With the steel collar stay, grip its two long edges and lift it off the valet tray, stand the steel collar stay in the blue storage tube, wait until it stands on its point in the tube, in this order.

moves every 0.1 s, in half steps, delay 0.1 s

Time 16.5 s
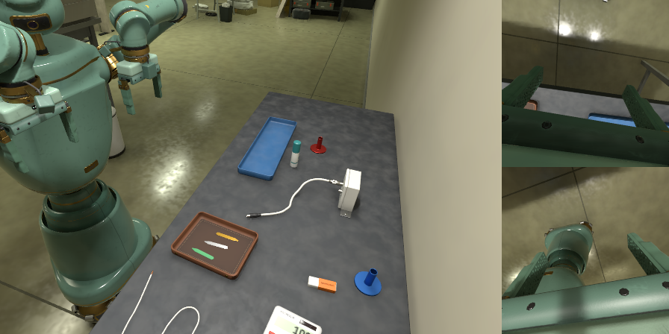C538 R399596380500600500462500407110e345566338 L428599449501600500538500593110e438548521

hold
R499500501
B503500497
L499498501 B506499494
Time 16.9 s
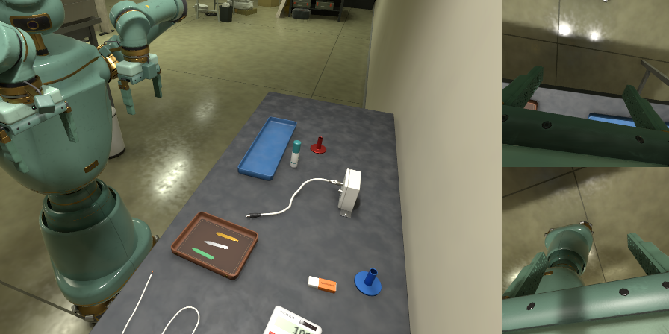C538 R398596380500600500462500407110e345566338 L429599449501600500538500593110e439548520

R501500499 B508498492
B510498490
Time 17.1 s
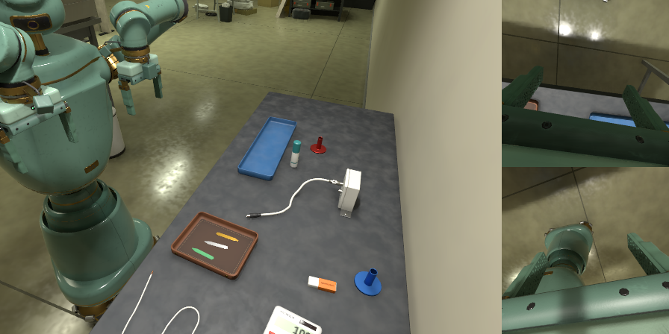C538 R399596379500600500462500408110e345566338 L429599448501600500538500592110e440548519

B512498488
B515498485
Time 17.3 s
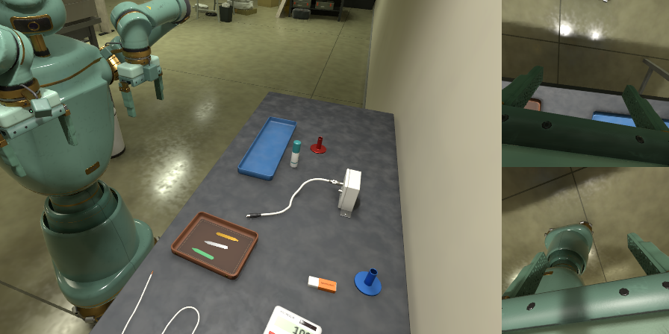C538 R399596376500600500460500408110e344566335 L431599444501600500540500592110e443548515

B517497483
B519496481
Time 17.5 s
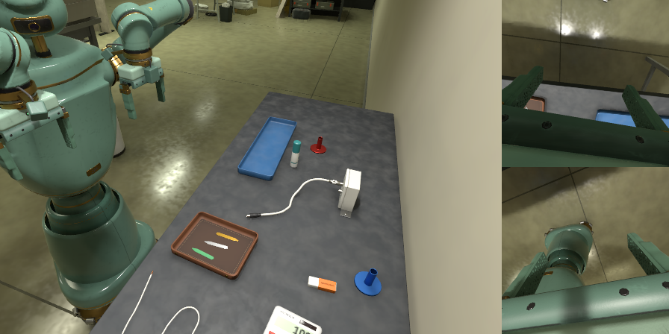C538 R400596373500600500458500409110e344566333 L433599440501600500542500591110e448548510

B520496480
B522496478
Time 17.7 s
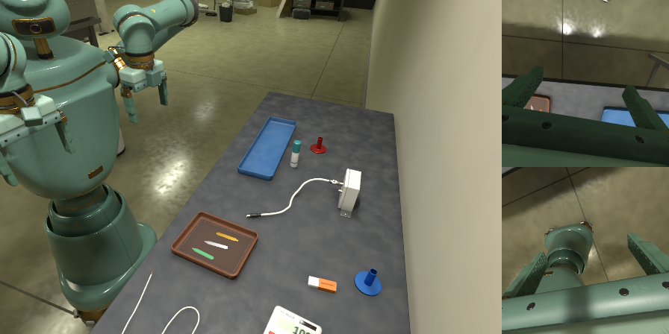C538 R400596368500600500455500411110e343566330 L436599435501600500545500589110e452548504

B523496477
B524496477
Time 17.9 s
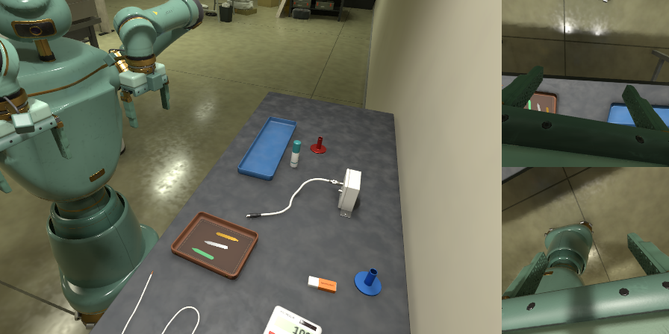C538 R401596364500600500453500412110e343566328 L438599430501600500547500588110e455548500

B524495476
B524495475
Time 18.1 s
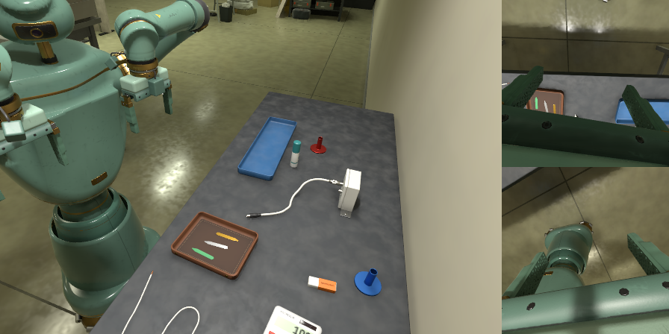C538 R401596358500600500449500414110e341566323 L441599422501600500551500586110e463548489

B525495475
B525495476
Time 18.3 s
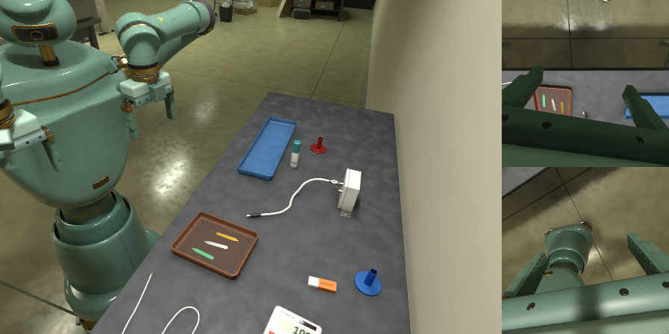C538 R401596352500600500446500416110e340566320 L444599414501600500554500584110e468548481

L500500500 B524496476
B523496477
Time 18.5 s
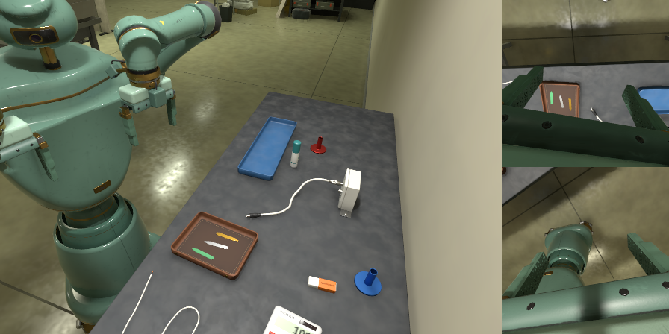C538 R401596348500600500443500418110e340566318 L445599409501600500557500582110e470548477

B522496478
B521496479
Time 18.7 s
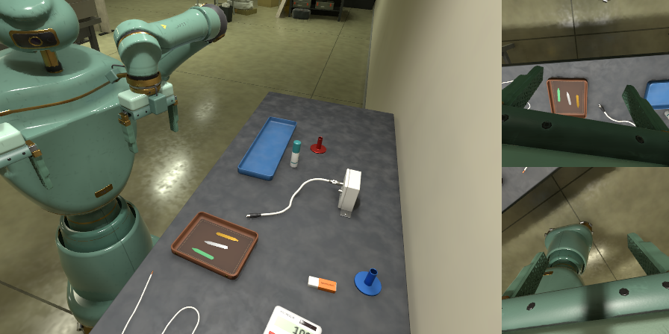C538 R401596341500600500440500420110e338566314 L448599400501600500560500580110e476548465

B519496481
B517497483
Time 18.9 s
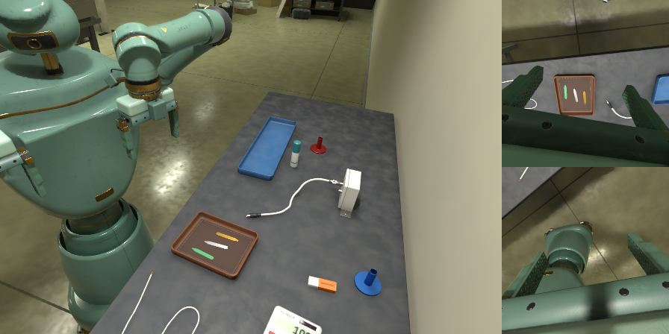C538 R401596336500600500437500422110e337566311 L449599394501600500563500578110e479548458

B515497485
B513498487
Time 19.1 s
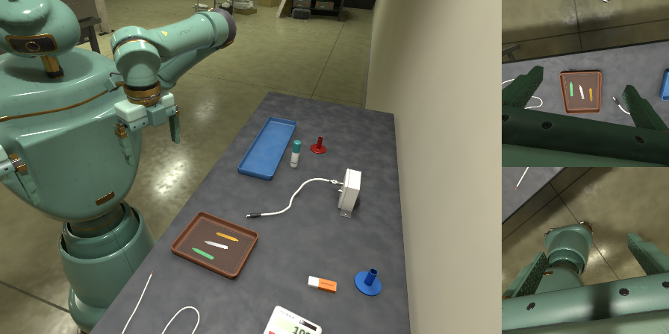C538 R400596333500600500435500424110e336566309 L450599389501600500565500576110e482548453

B511498489
B509498491
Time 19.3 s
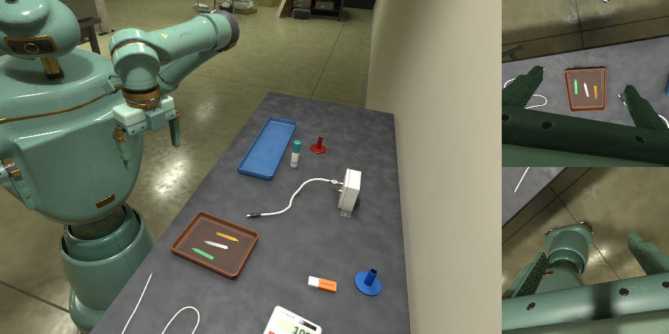C538 R400596330500600500434500425110e335566309 L451599386501600500566500575110e483548451

B506499494
R499498501 B503500497
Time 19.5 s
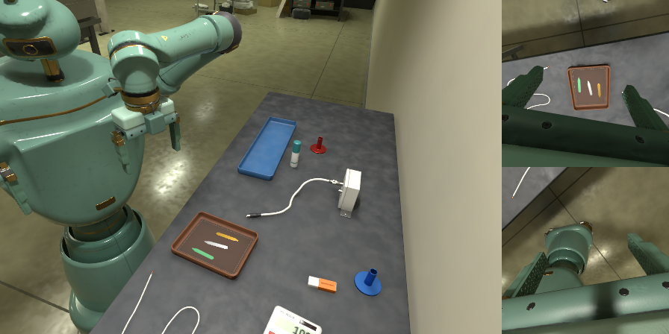C538 R399596328500600500433500426110e334566307 L451599383501600500567500574110e485548447

hold
hold
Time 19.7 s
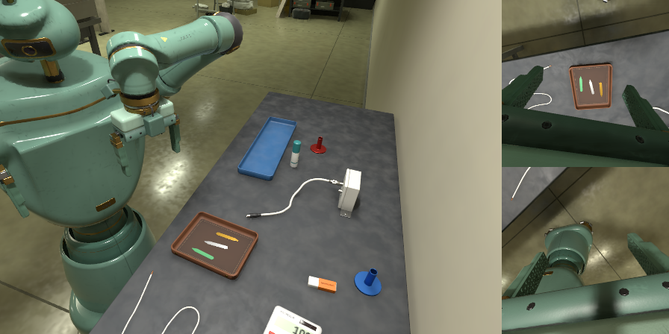C538 R399596327500600500433500426110e334566307 L451599382501600500567500574110e485548446

hold
L515506495500518500493
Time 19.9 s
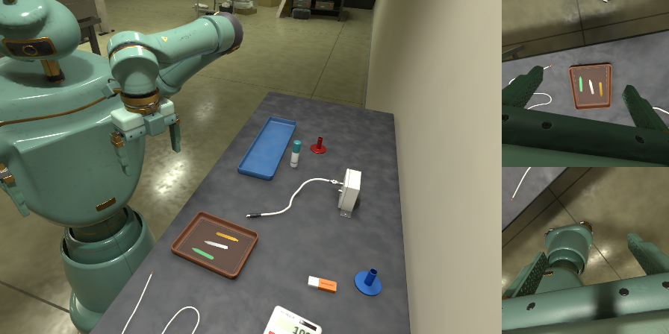C538 R399596328500600500433500426110e334566307 L451599382501600500567500574110e485548446

L534516488500536500481
L549524483500552500500
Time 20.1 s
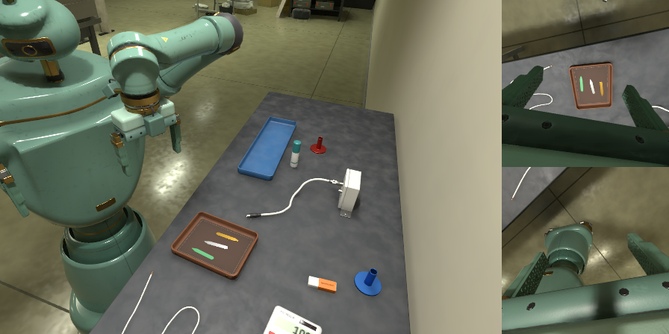C538 R399596328500600500433500426110e334566307 L452600382501600500571500571104e486549446

L553528482500562500488
L555530480499566499500
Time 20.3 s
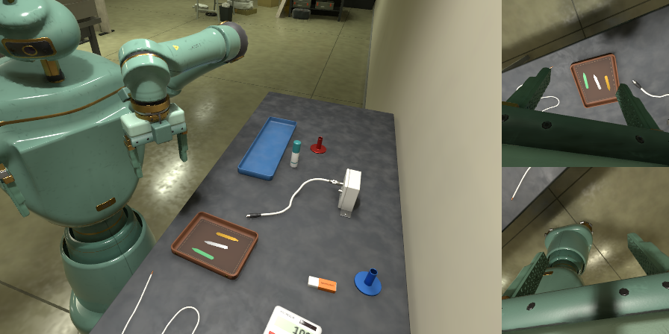C538 R399596328500600500433500426110e334566307 L459603380500600500586500551080e491557444

L553530482499568499488
L551532485500568500500
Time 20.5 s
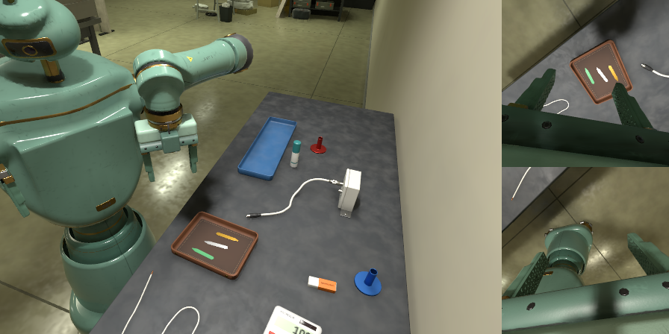C538 R399596328500600500433500426110e334566307 L464606378500600500594500534079e492561444

L548532485500568500488
L545532485499568499500e518566490
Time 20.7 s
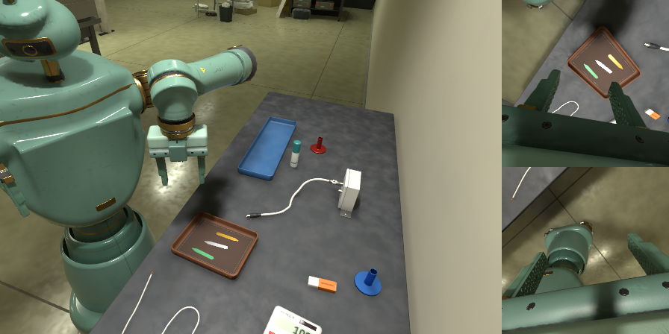C538 R399596328500600500433500426110e334566307 L470609376500600500600500508067e495567443

L541532486499566499490
L536532488499566499500
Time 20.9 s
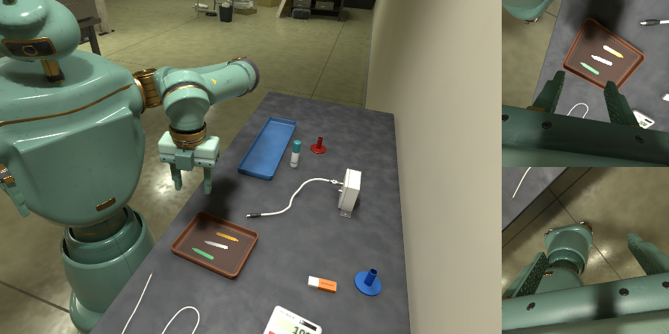C538 R399596328500600500433500426110e334566307 L475613374500600500598500482055e497574441

L534532488499568499500
L532532489499568499500
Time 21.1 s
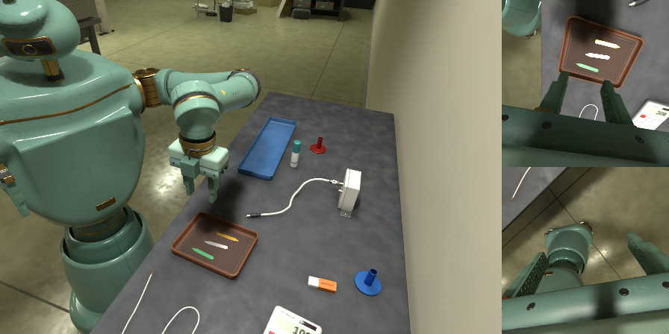C538 R399596328500600500433500426110e334566307 L479617373500600500591500458045e498580440

L529532489500568500500
L525534491500568500500
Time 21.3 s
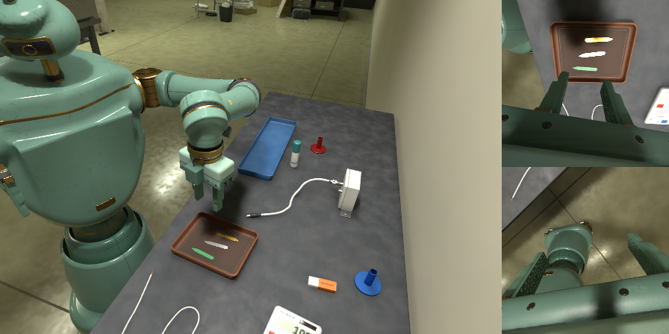C538 R399596328500600500433500426110e334566307 L483620372500600500577500436045e498586439

L521534492499566499500e501542496
L518534495499566499500e501532499
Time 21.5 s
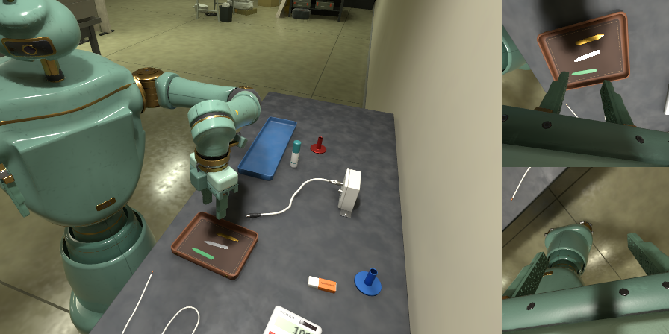C538 R399596328500600500433500426110e334566307 L486624371499600500558501419045e498592438

L517534494499568499500e499534499
L513534495499568499500e497536497
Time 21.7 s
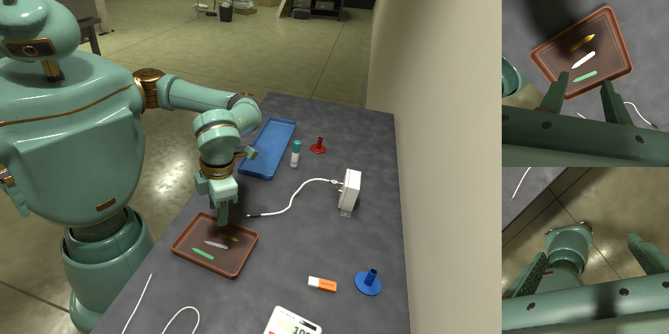C538 R399596328500600500433500426110e334566307 L488628370500600500536500407045e499595438

L510534498499566499500e497534500
L507528498499556499500
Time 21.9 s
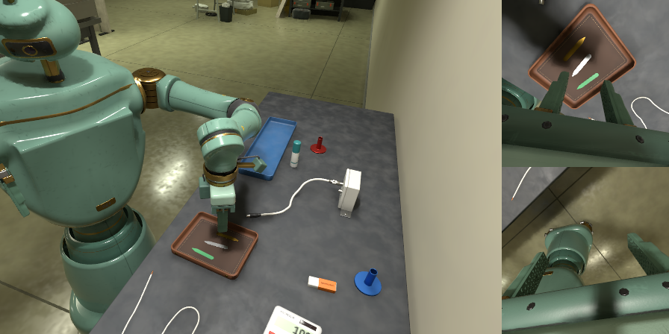C538 R399596328500600500433500426110e334566307 L489632369500600500511500401045e498599437

L504522498500544500500
L501522499500530500500e499518501
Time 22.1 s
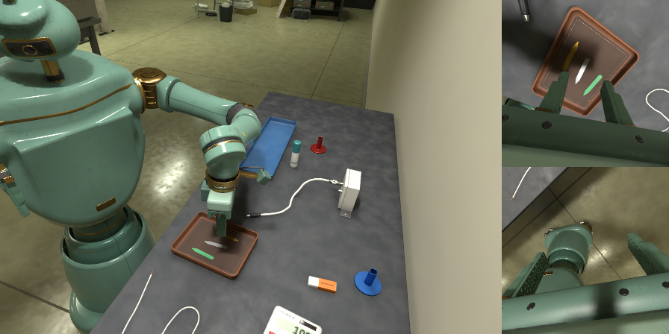C538 R399596328500600500433500426110e334566307 L490636369500600500485500401045e498604437

L500520500499518499500e502510504
L499512501499508499500
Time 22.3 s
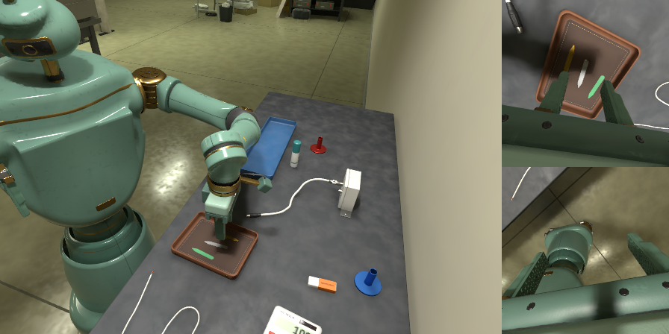C538 R399596328500600500433500426110e334566307 L491639369500600500475500403045e498605438

L499504501500502500500
hold
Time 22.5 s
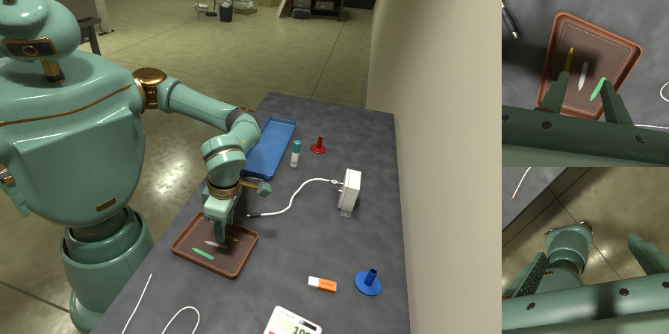C538 R399596328500600500433500426110e334566307 L491640369500600500473500404045e498606438

hold
L503526500500500500471
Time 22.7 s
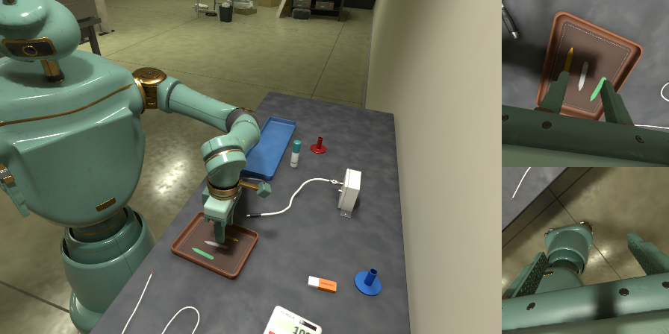C538 R399596328500600500433500426110e334566307 L491640369500600500473500404045e498606438

L503550500
L503556500
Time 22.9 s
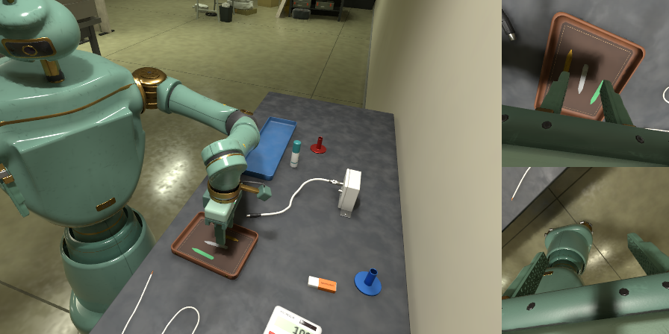C538 R399596328500600500433500426110e334566307 L491644369500600500473500404028e497608438

L501546499
L499534501
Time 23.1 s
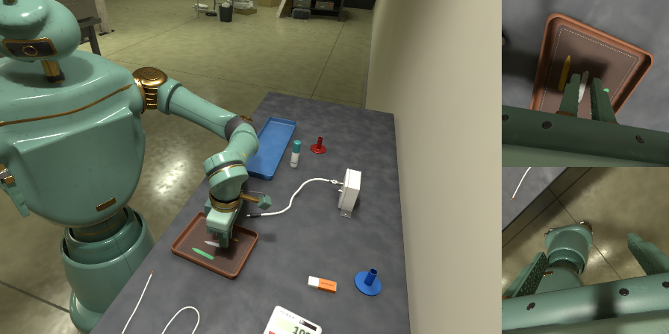C538 R399596328500600500433500426110e334566307 L491650369500600501473500404016e497612438

L499522501
L500514500
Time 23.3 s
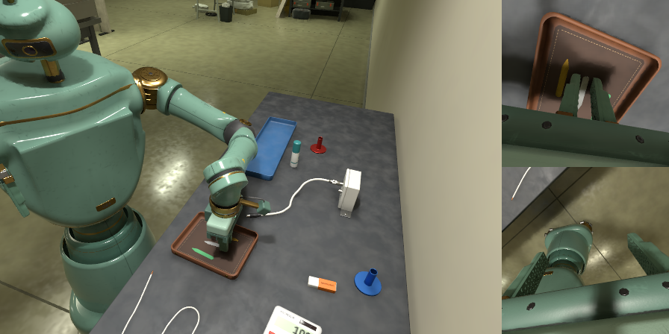C538 R399596328500600500433500426110e334566307 L491653369500600501473501404016e496616438

L500512500
L499506501
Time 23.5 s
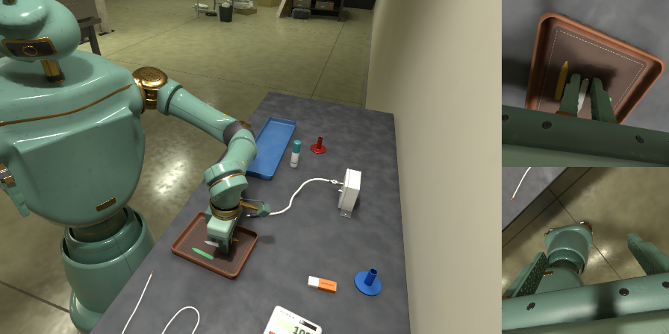C538 R399596328500600500433500426110e334566307 L491654369500600500473500404016e495617438

hold
hold
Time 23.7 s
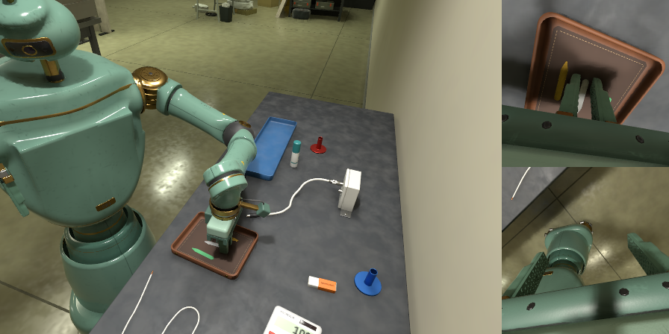C538 R399596328500600500433500426110e334566307 L491654369500600500473500404016e495617439

L499504501
L499502501499500501497
hold
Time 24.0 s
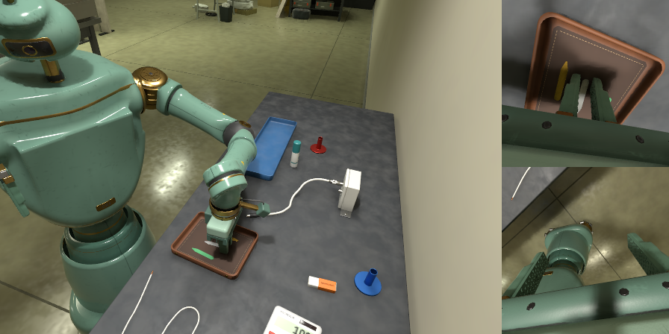C538 R399596328500600500433500426110e334566307 L491654369501600500473501404016e495617438

L499502501500500500497
hold
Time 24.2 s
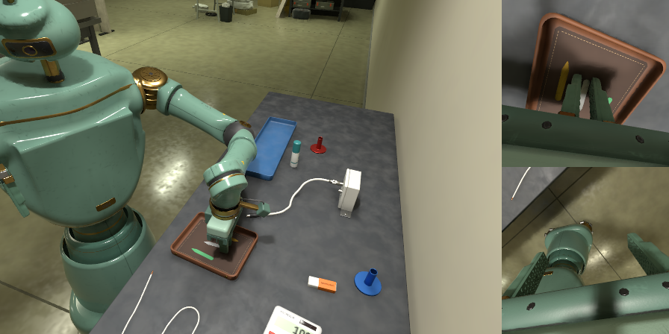C538 R399596328500600500433500426110e334566307 L491654369500600500473500404013e495617439

L499500501500500500497
hold
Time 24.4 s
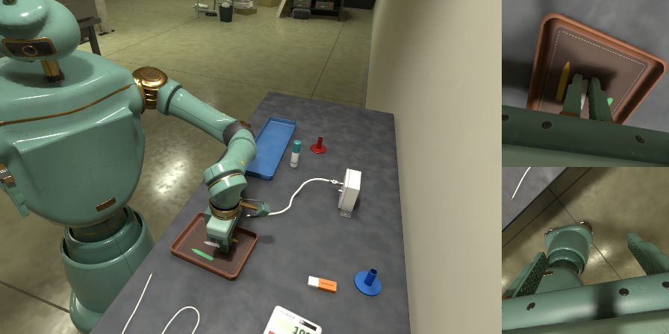C538 R399596328500600500433500426110e334566307 L491654369501600500473500404011e495617439

hold
L499494501
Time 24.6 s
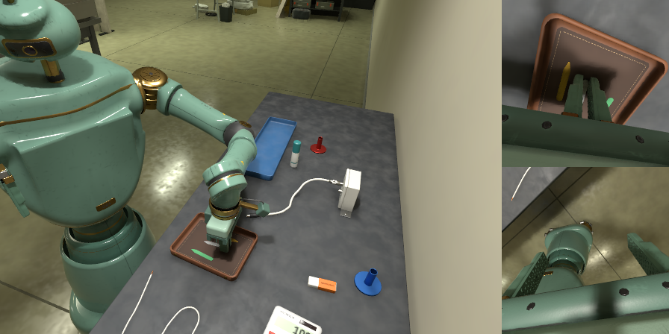C538 R399596328500600500433500426110e334566307 L491654369501600500473500404009e496617439

L499482501
L500464500
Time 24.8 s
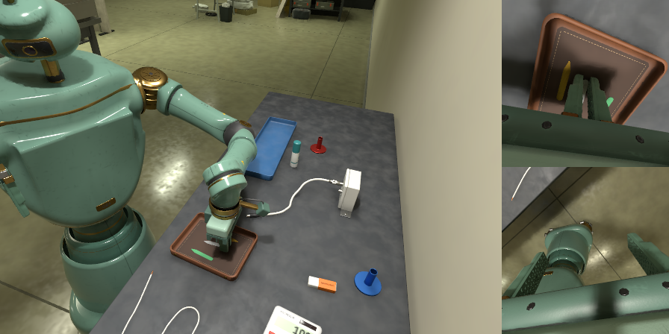C538 R399596328500600500433500426110e334566307 L491653369500600500473500404009e496616439

L500452500
L499450501
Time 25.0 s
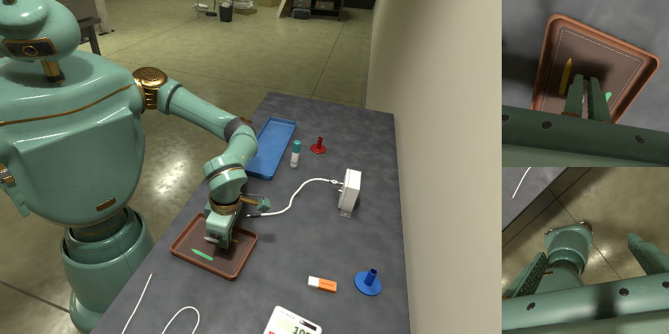C538 R399596328500600500433500426110e334566307 L491648369500600500473500404009e497612438

L500458503
L501476501
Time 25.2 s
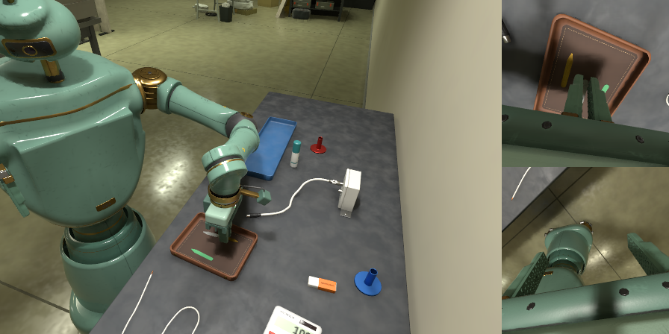C538 R399596328500600500433500426110e334566307 L491643369501600500473500404009e497608438

L500492500
L499498501501500501500
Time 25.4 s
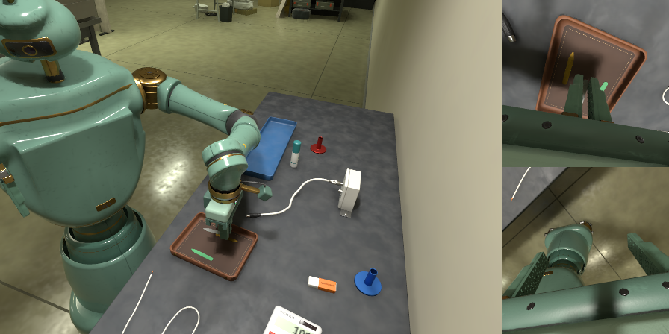C538 R399596328500600500433500426110e334566307 L491642369500600500473500404009e498607438

hold
hold
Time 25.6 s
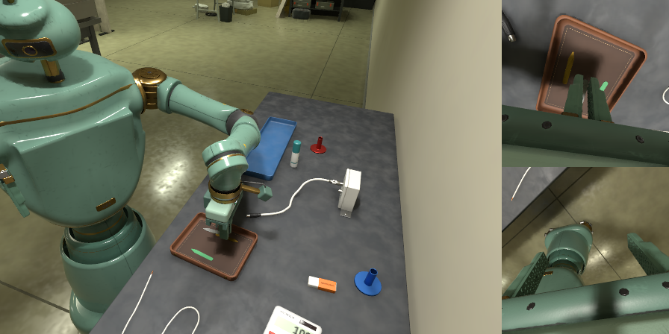C538 R399596328500600500433500426110e334566307 L491642369500600500473500404009e498607438

L520476491493504487500
L546450480485510475500e498492496
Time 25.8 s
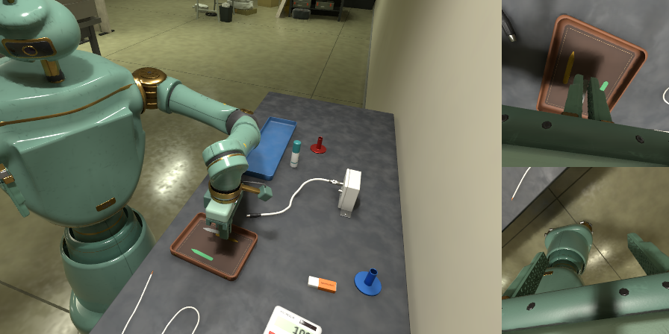C538 R399596328500600500433500426110e334566307 L492642369501600500472500404009e498607438

L573436470479516467500
L595436461475518460500
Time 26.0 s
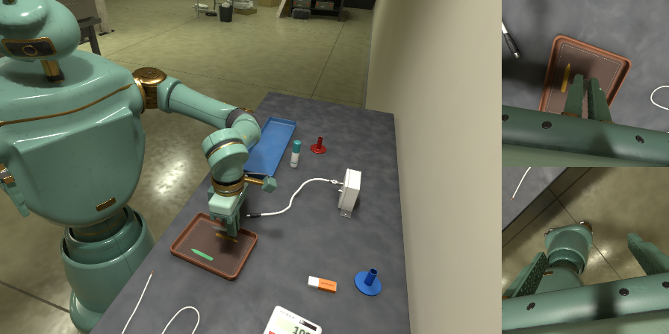C538 R399596328500600500433500426110e334566307 L498635366512599493468497405009e498606438

L611444453475518454500
L619454450475518454500
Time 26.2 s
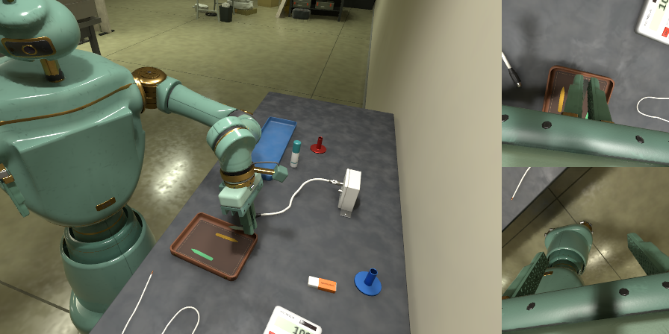C538 R399596328500600500433500426110e334566307 L512627360529594480459494409009e496608435

L620466449475518454500
L622478450473520453500
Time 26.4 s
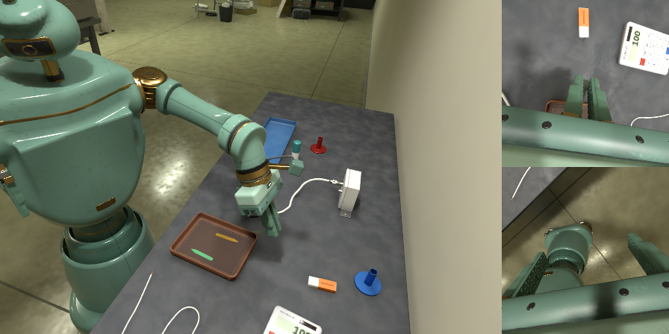C538 R399596328500600500433500426110e334566307 L525624354542586470452493413009e494611433

L622488450472520451500
L619496453470520450500
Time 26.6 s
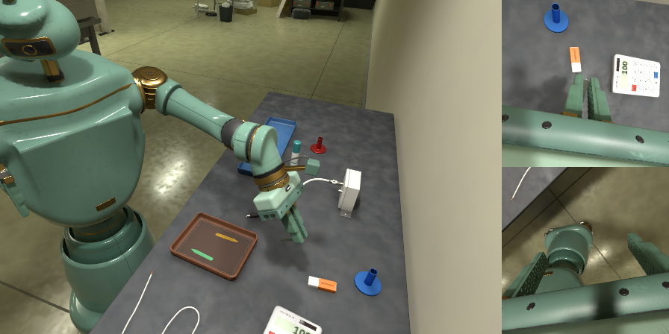C538 R399596328500600500433500426110e334566307 L538623349552575460444494417009e495613435

L597500459473518455500
L569504471478516462500
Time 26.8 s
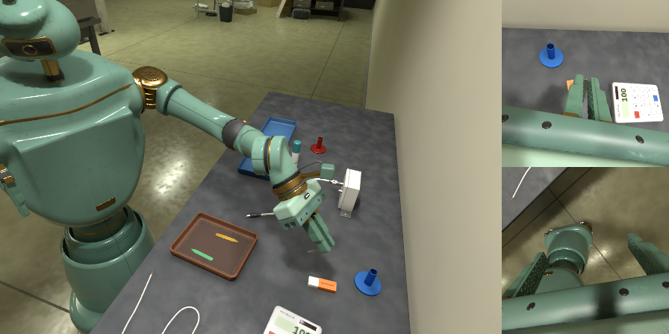C538 R399596328500600500433500426110e334566307 L549623344560562449438497422009e495614436

L545508482484512471500
L528508488487508479500
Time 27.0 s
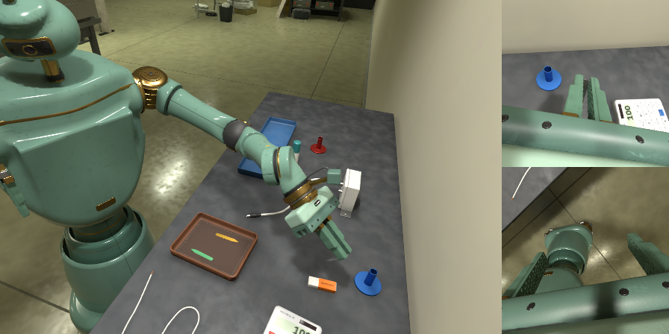C538 R399596328500600500433500426110e334566307 L555624342564552443434499425009e495616438

L514504494
hold
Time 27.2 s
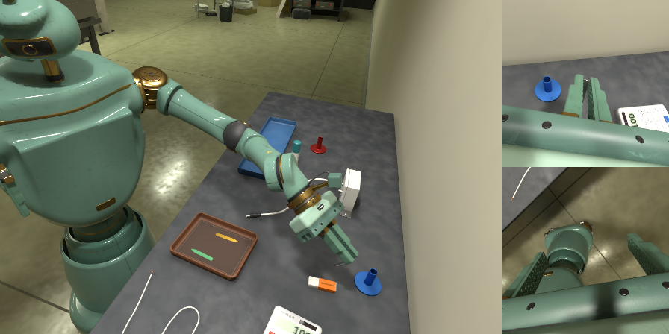C538 R399596328500600500433500426110e334566307 L557624341565548441433500426009e495617439

hold
L499498501499500499500
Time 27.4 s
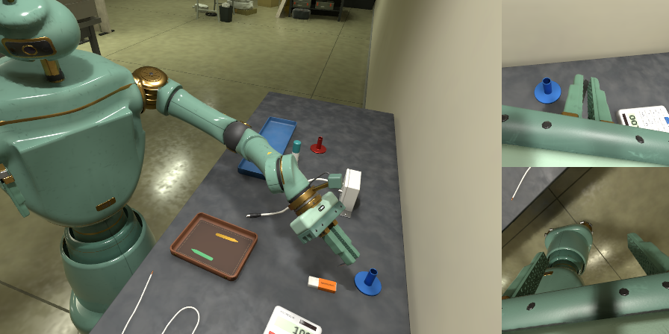C538 R399596328500600500433500426110e334566307 L557624341565548441433500426009e495617439

hold
hold
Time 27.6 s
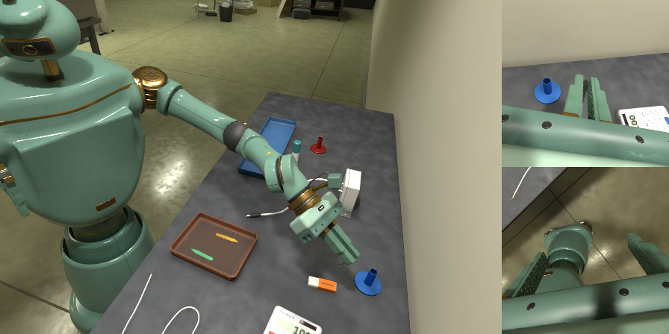C538 R399596328500600500433500426110e334566307 L557624341565547440433500426009e495617439

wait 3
L499498501
hold
hold
L521496507496500493500
L547494512488500486500
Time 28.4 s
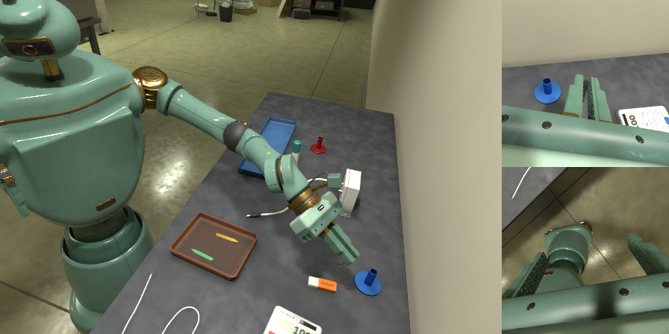C538 R399596328500600500433500426110e334566307 L556624341565547440433500426009e495618439

L568496515481500479500
L575498519475500474500
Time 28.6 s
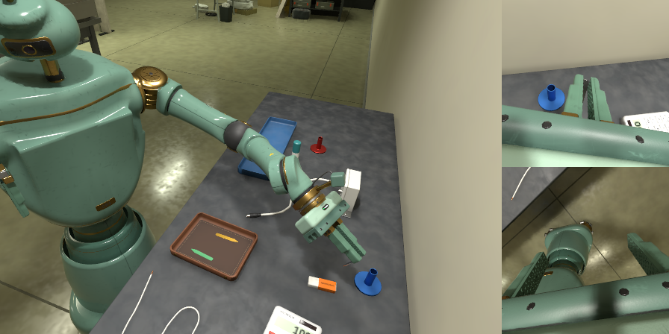C538 R399596328500600500433500426110e334566307 L561624342567541439433500426009e496618441

L558502520475500474500
L536506518478500476500
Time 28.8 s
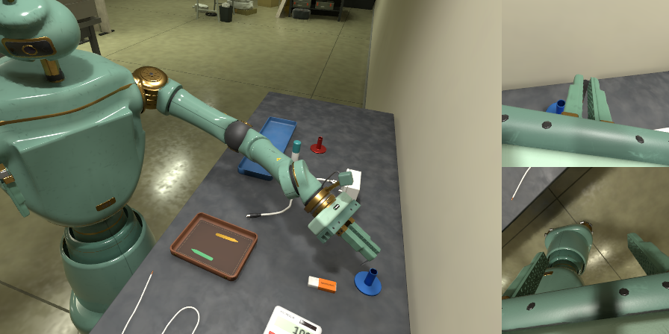C538 R399596328500600500433500426110e334566307 L572624345571526435433500426009e496620443

L516506512484500482500
L507510507488500489500
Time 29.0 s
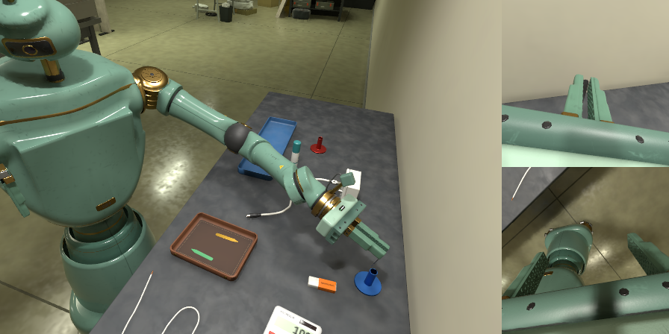C538 R399596328500600500433500426110e334566307 L574624346573518434433500426009e495622443

L503516503493500493500
L500524503
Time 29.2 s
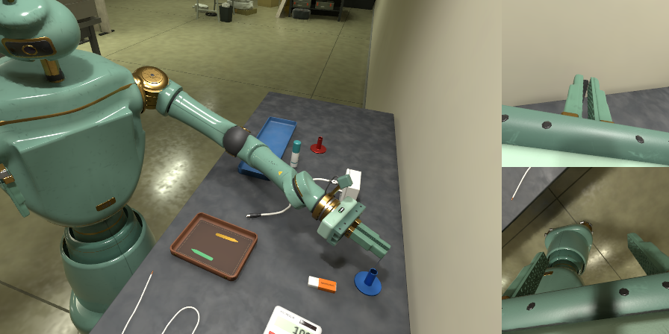C538 R399596328500600500433500426110e334566307 L575626347573511433432500426009e494626443

L499528501
L499530501
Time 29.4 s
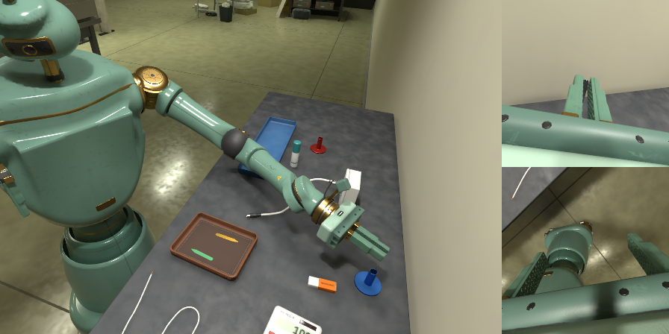C538 R399596328500600500433500426110e334566307 L575629347573510433432500426009e493627443

L497530503
L497532503
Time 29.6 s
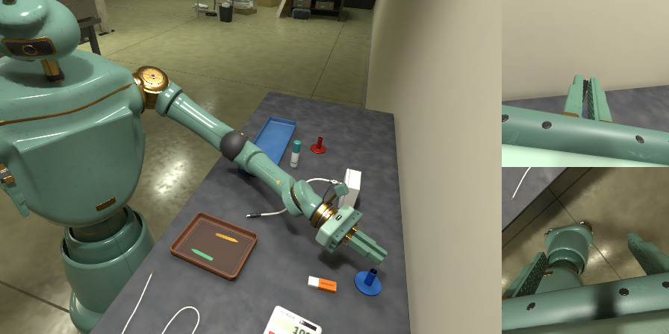C538 R399596328500600500433500426110e334566307 L575632347573510433432500426009e492629442

L497530503
L499526501
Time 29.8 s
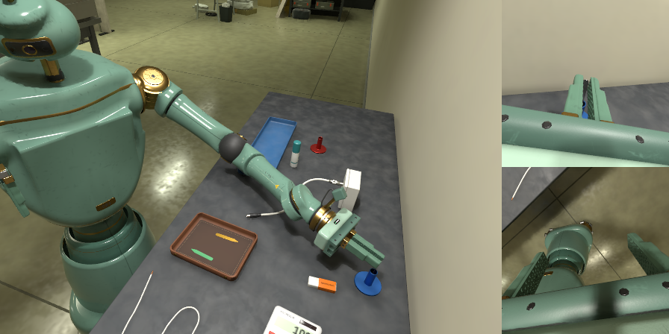C538 R399596328500600500433500426110e334566307 L575635347573510433432500426009e491630442

L499520501
L499510501
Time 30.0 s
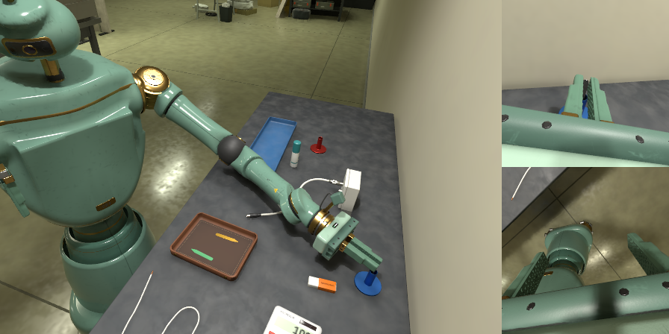C538 R399596328500600500433500426110e334566307 L575639347573510433432500426009e490632441

L499504501
hold
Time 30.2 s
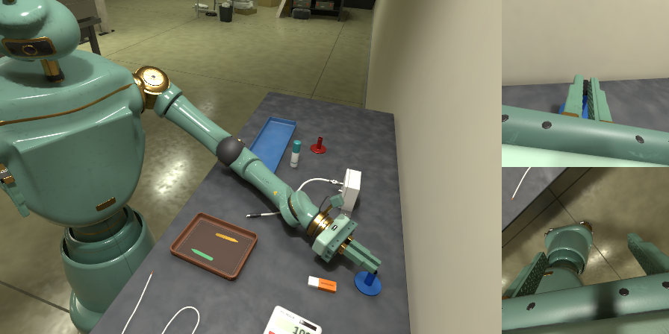C538 R399596328500600500433500426110e334566307 L575640347573510433432500426009e489632441

hold
L500498500500500500524
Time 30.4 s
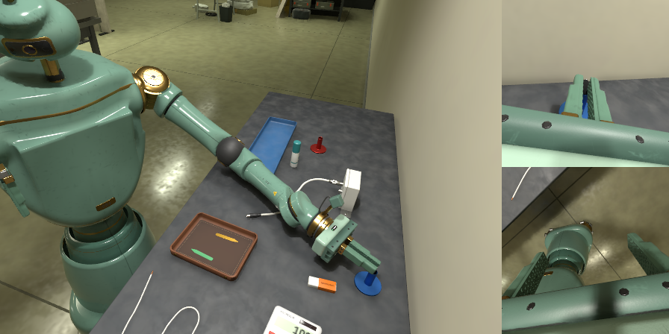C538 R399596328500600500433500426110e334566307 L575640347573510433432500426009e489632441

hold
hold
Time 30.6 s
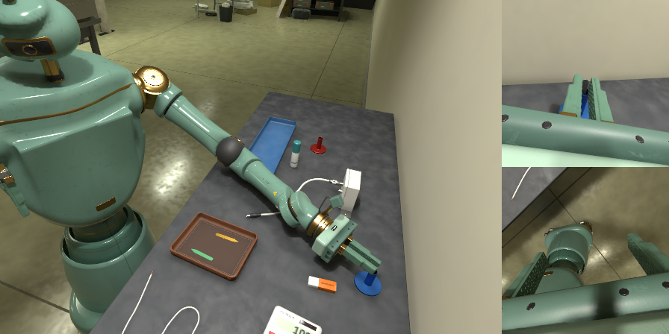C538 R399596328500600500433500426110e334566307 L575640347573510433432500426026e489632441

L499498501
L499496501500500500518
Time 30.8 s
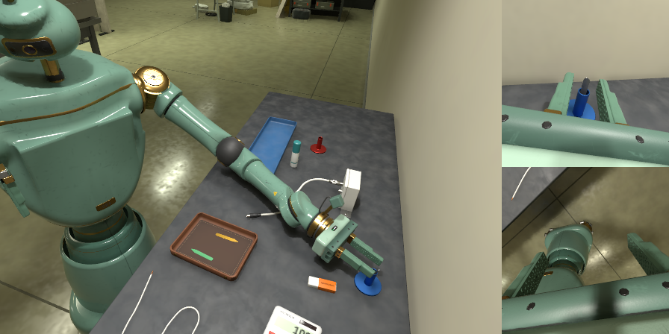C538 R399596328500600500433500426110e334566307 L575640347573510433432500426033e489632441

L494486506
L490470510
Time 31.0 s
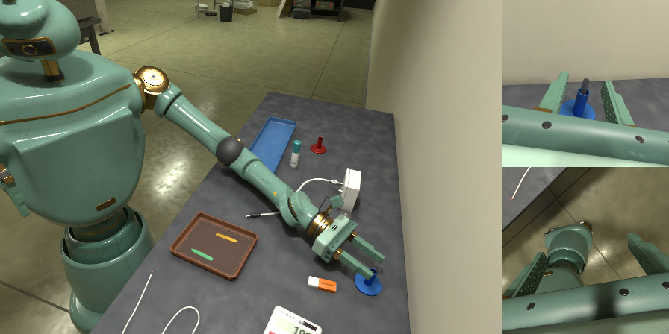C538 R399596328500600500433500426110e334566307 L575640347573511433432500426051e490632442

L483446517
L478424520
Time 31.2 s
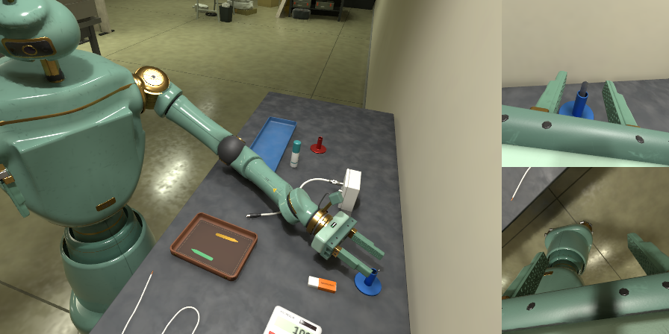C538 R399596328500600500433500426110e334566307 L574637348573510433432500426051e491632444

L475416520
L476414519
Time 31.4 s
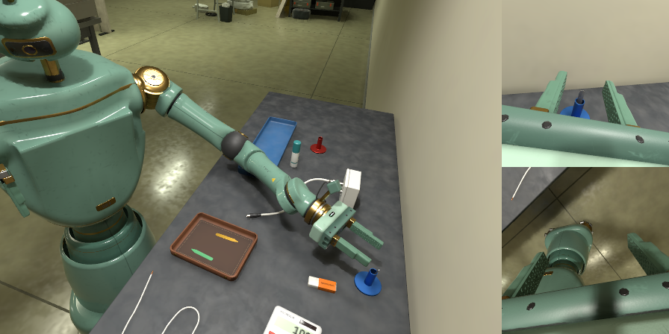C538 R399596328500600500433500426110e334566307 L571629350573510433433500426051e493630449

L482428516
L488442513
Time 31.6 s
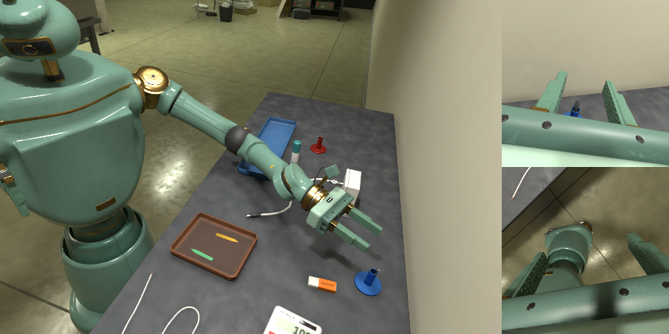C538 R399596328500600500433500426110e334566307 L569620352573510433433500426051e496628453

L493468507
hold
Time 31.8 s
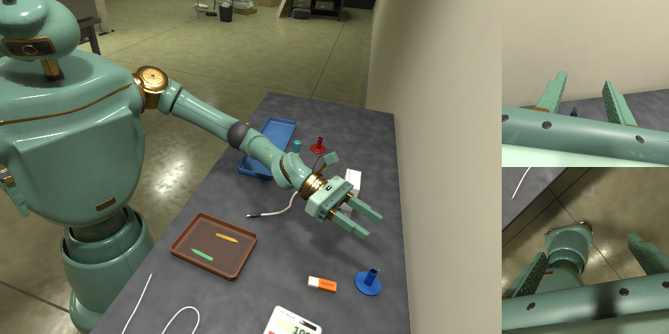C538 R399596328500600500433500426110e334566307 L567613354573510433433500426051e497625455

hold
hold
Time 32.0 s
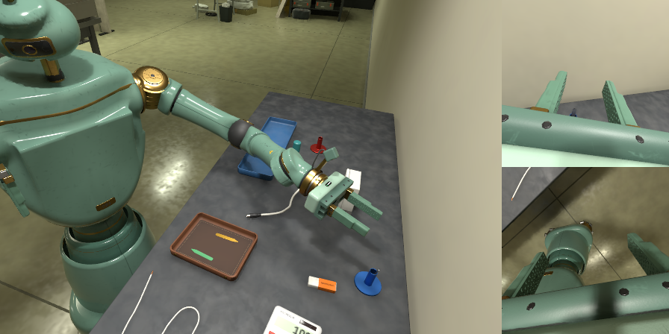C538 R399596328500600500433500426110e334566307 L567613354573511433433500426051e497625455

L499496501
hold
hold
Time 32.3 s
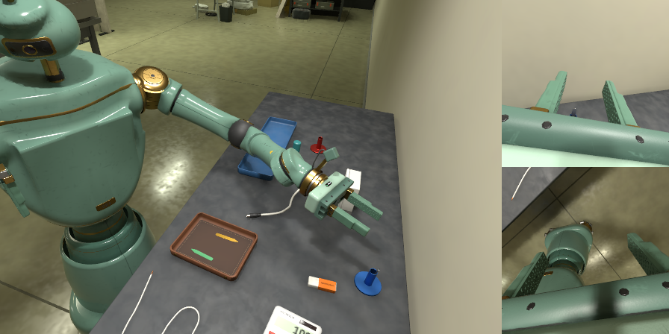C538 R399596328500600500433500426110e334566307 L567612354573510433432500426051e497625455

hold
hold
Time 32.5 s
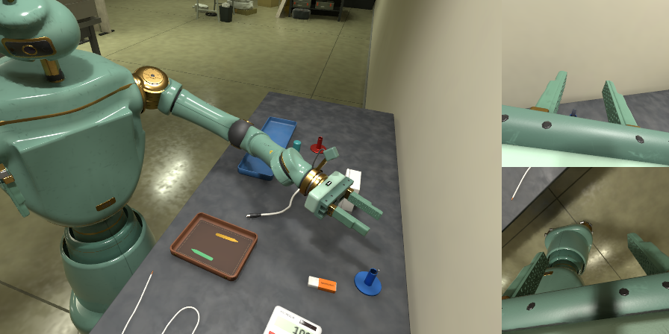C538 R399596328500600500433500426110e334566307 L567612354573510433432500426051e497625455

hold
hold
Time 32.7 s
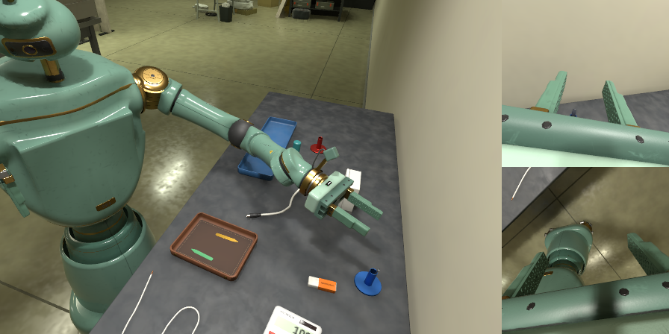C538 R399596328500600500433500426110e334566307 L567612354573510433432500426051e497625455

hold
hold
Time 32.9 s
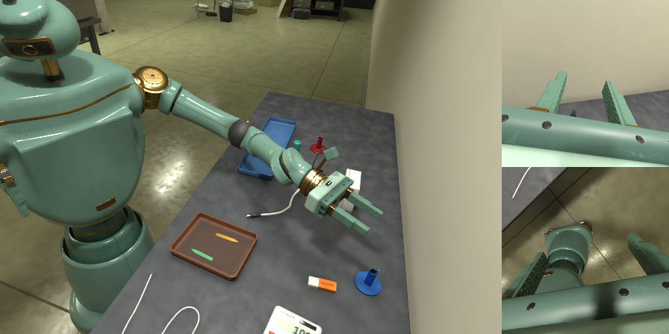C538 R399596328500600500433500426110e334566307 L567612354573510433432500426051e497625455

hold
hold
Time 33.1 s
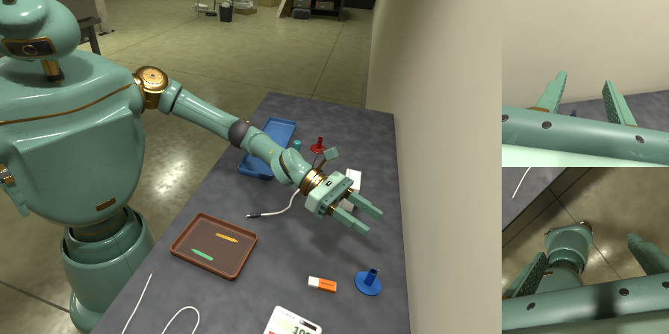C538 R399596328500600500433500426110e334566307 L567612354573510433432500426051e497625455

hold
hold
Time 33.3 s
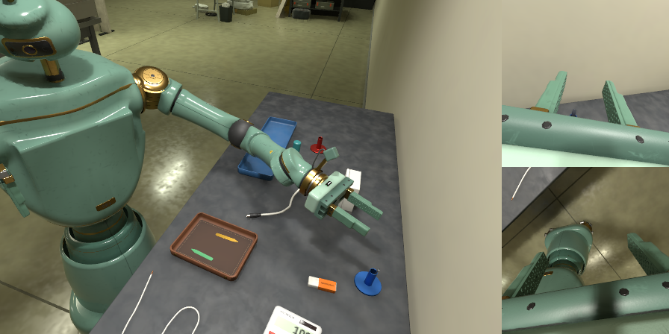C538 R399596328500600500433500426110e334566307 L567612354573510433432500426051e497625455

hold
hold
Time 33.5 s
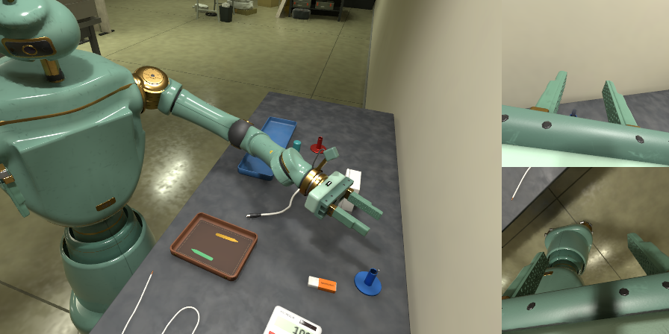C538 R399596328500600500433500426110e334566307 L567612354573510433432500426051e497625455

hold
hold
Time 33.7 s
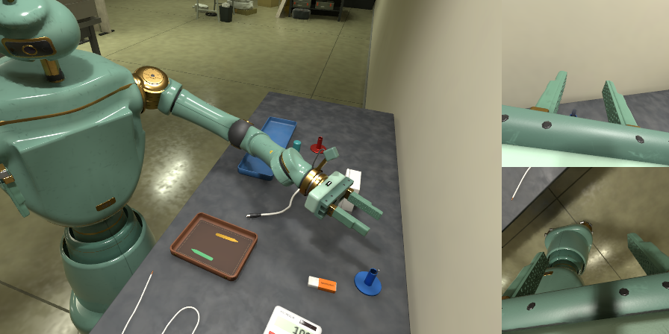C538 R399596328500600500433500426110e334566307 L567612354573510433432500426051e497625455

hold
hold
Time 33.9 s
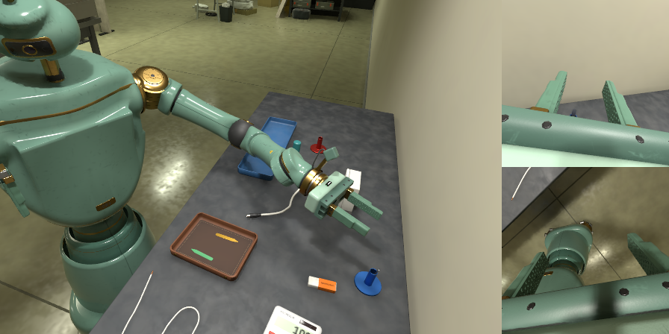C538 R399596328500600500433500426110e334566307 L567612354573510433432500426051e497625455

hold
hold
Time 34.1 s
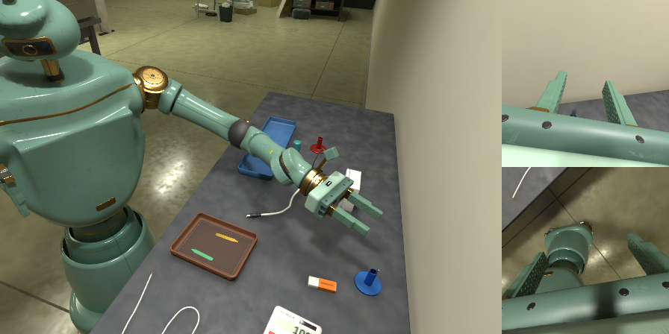C538 R399596328500600500433500426110e334566307 L567612354573510433432500426051e497625455

hold
hold
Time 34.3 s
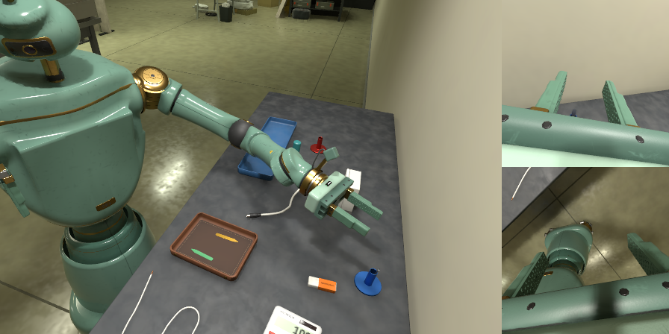C538 R399596328500600500433500426110e334566307 L567612354573510433432500426051e497625455

done
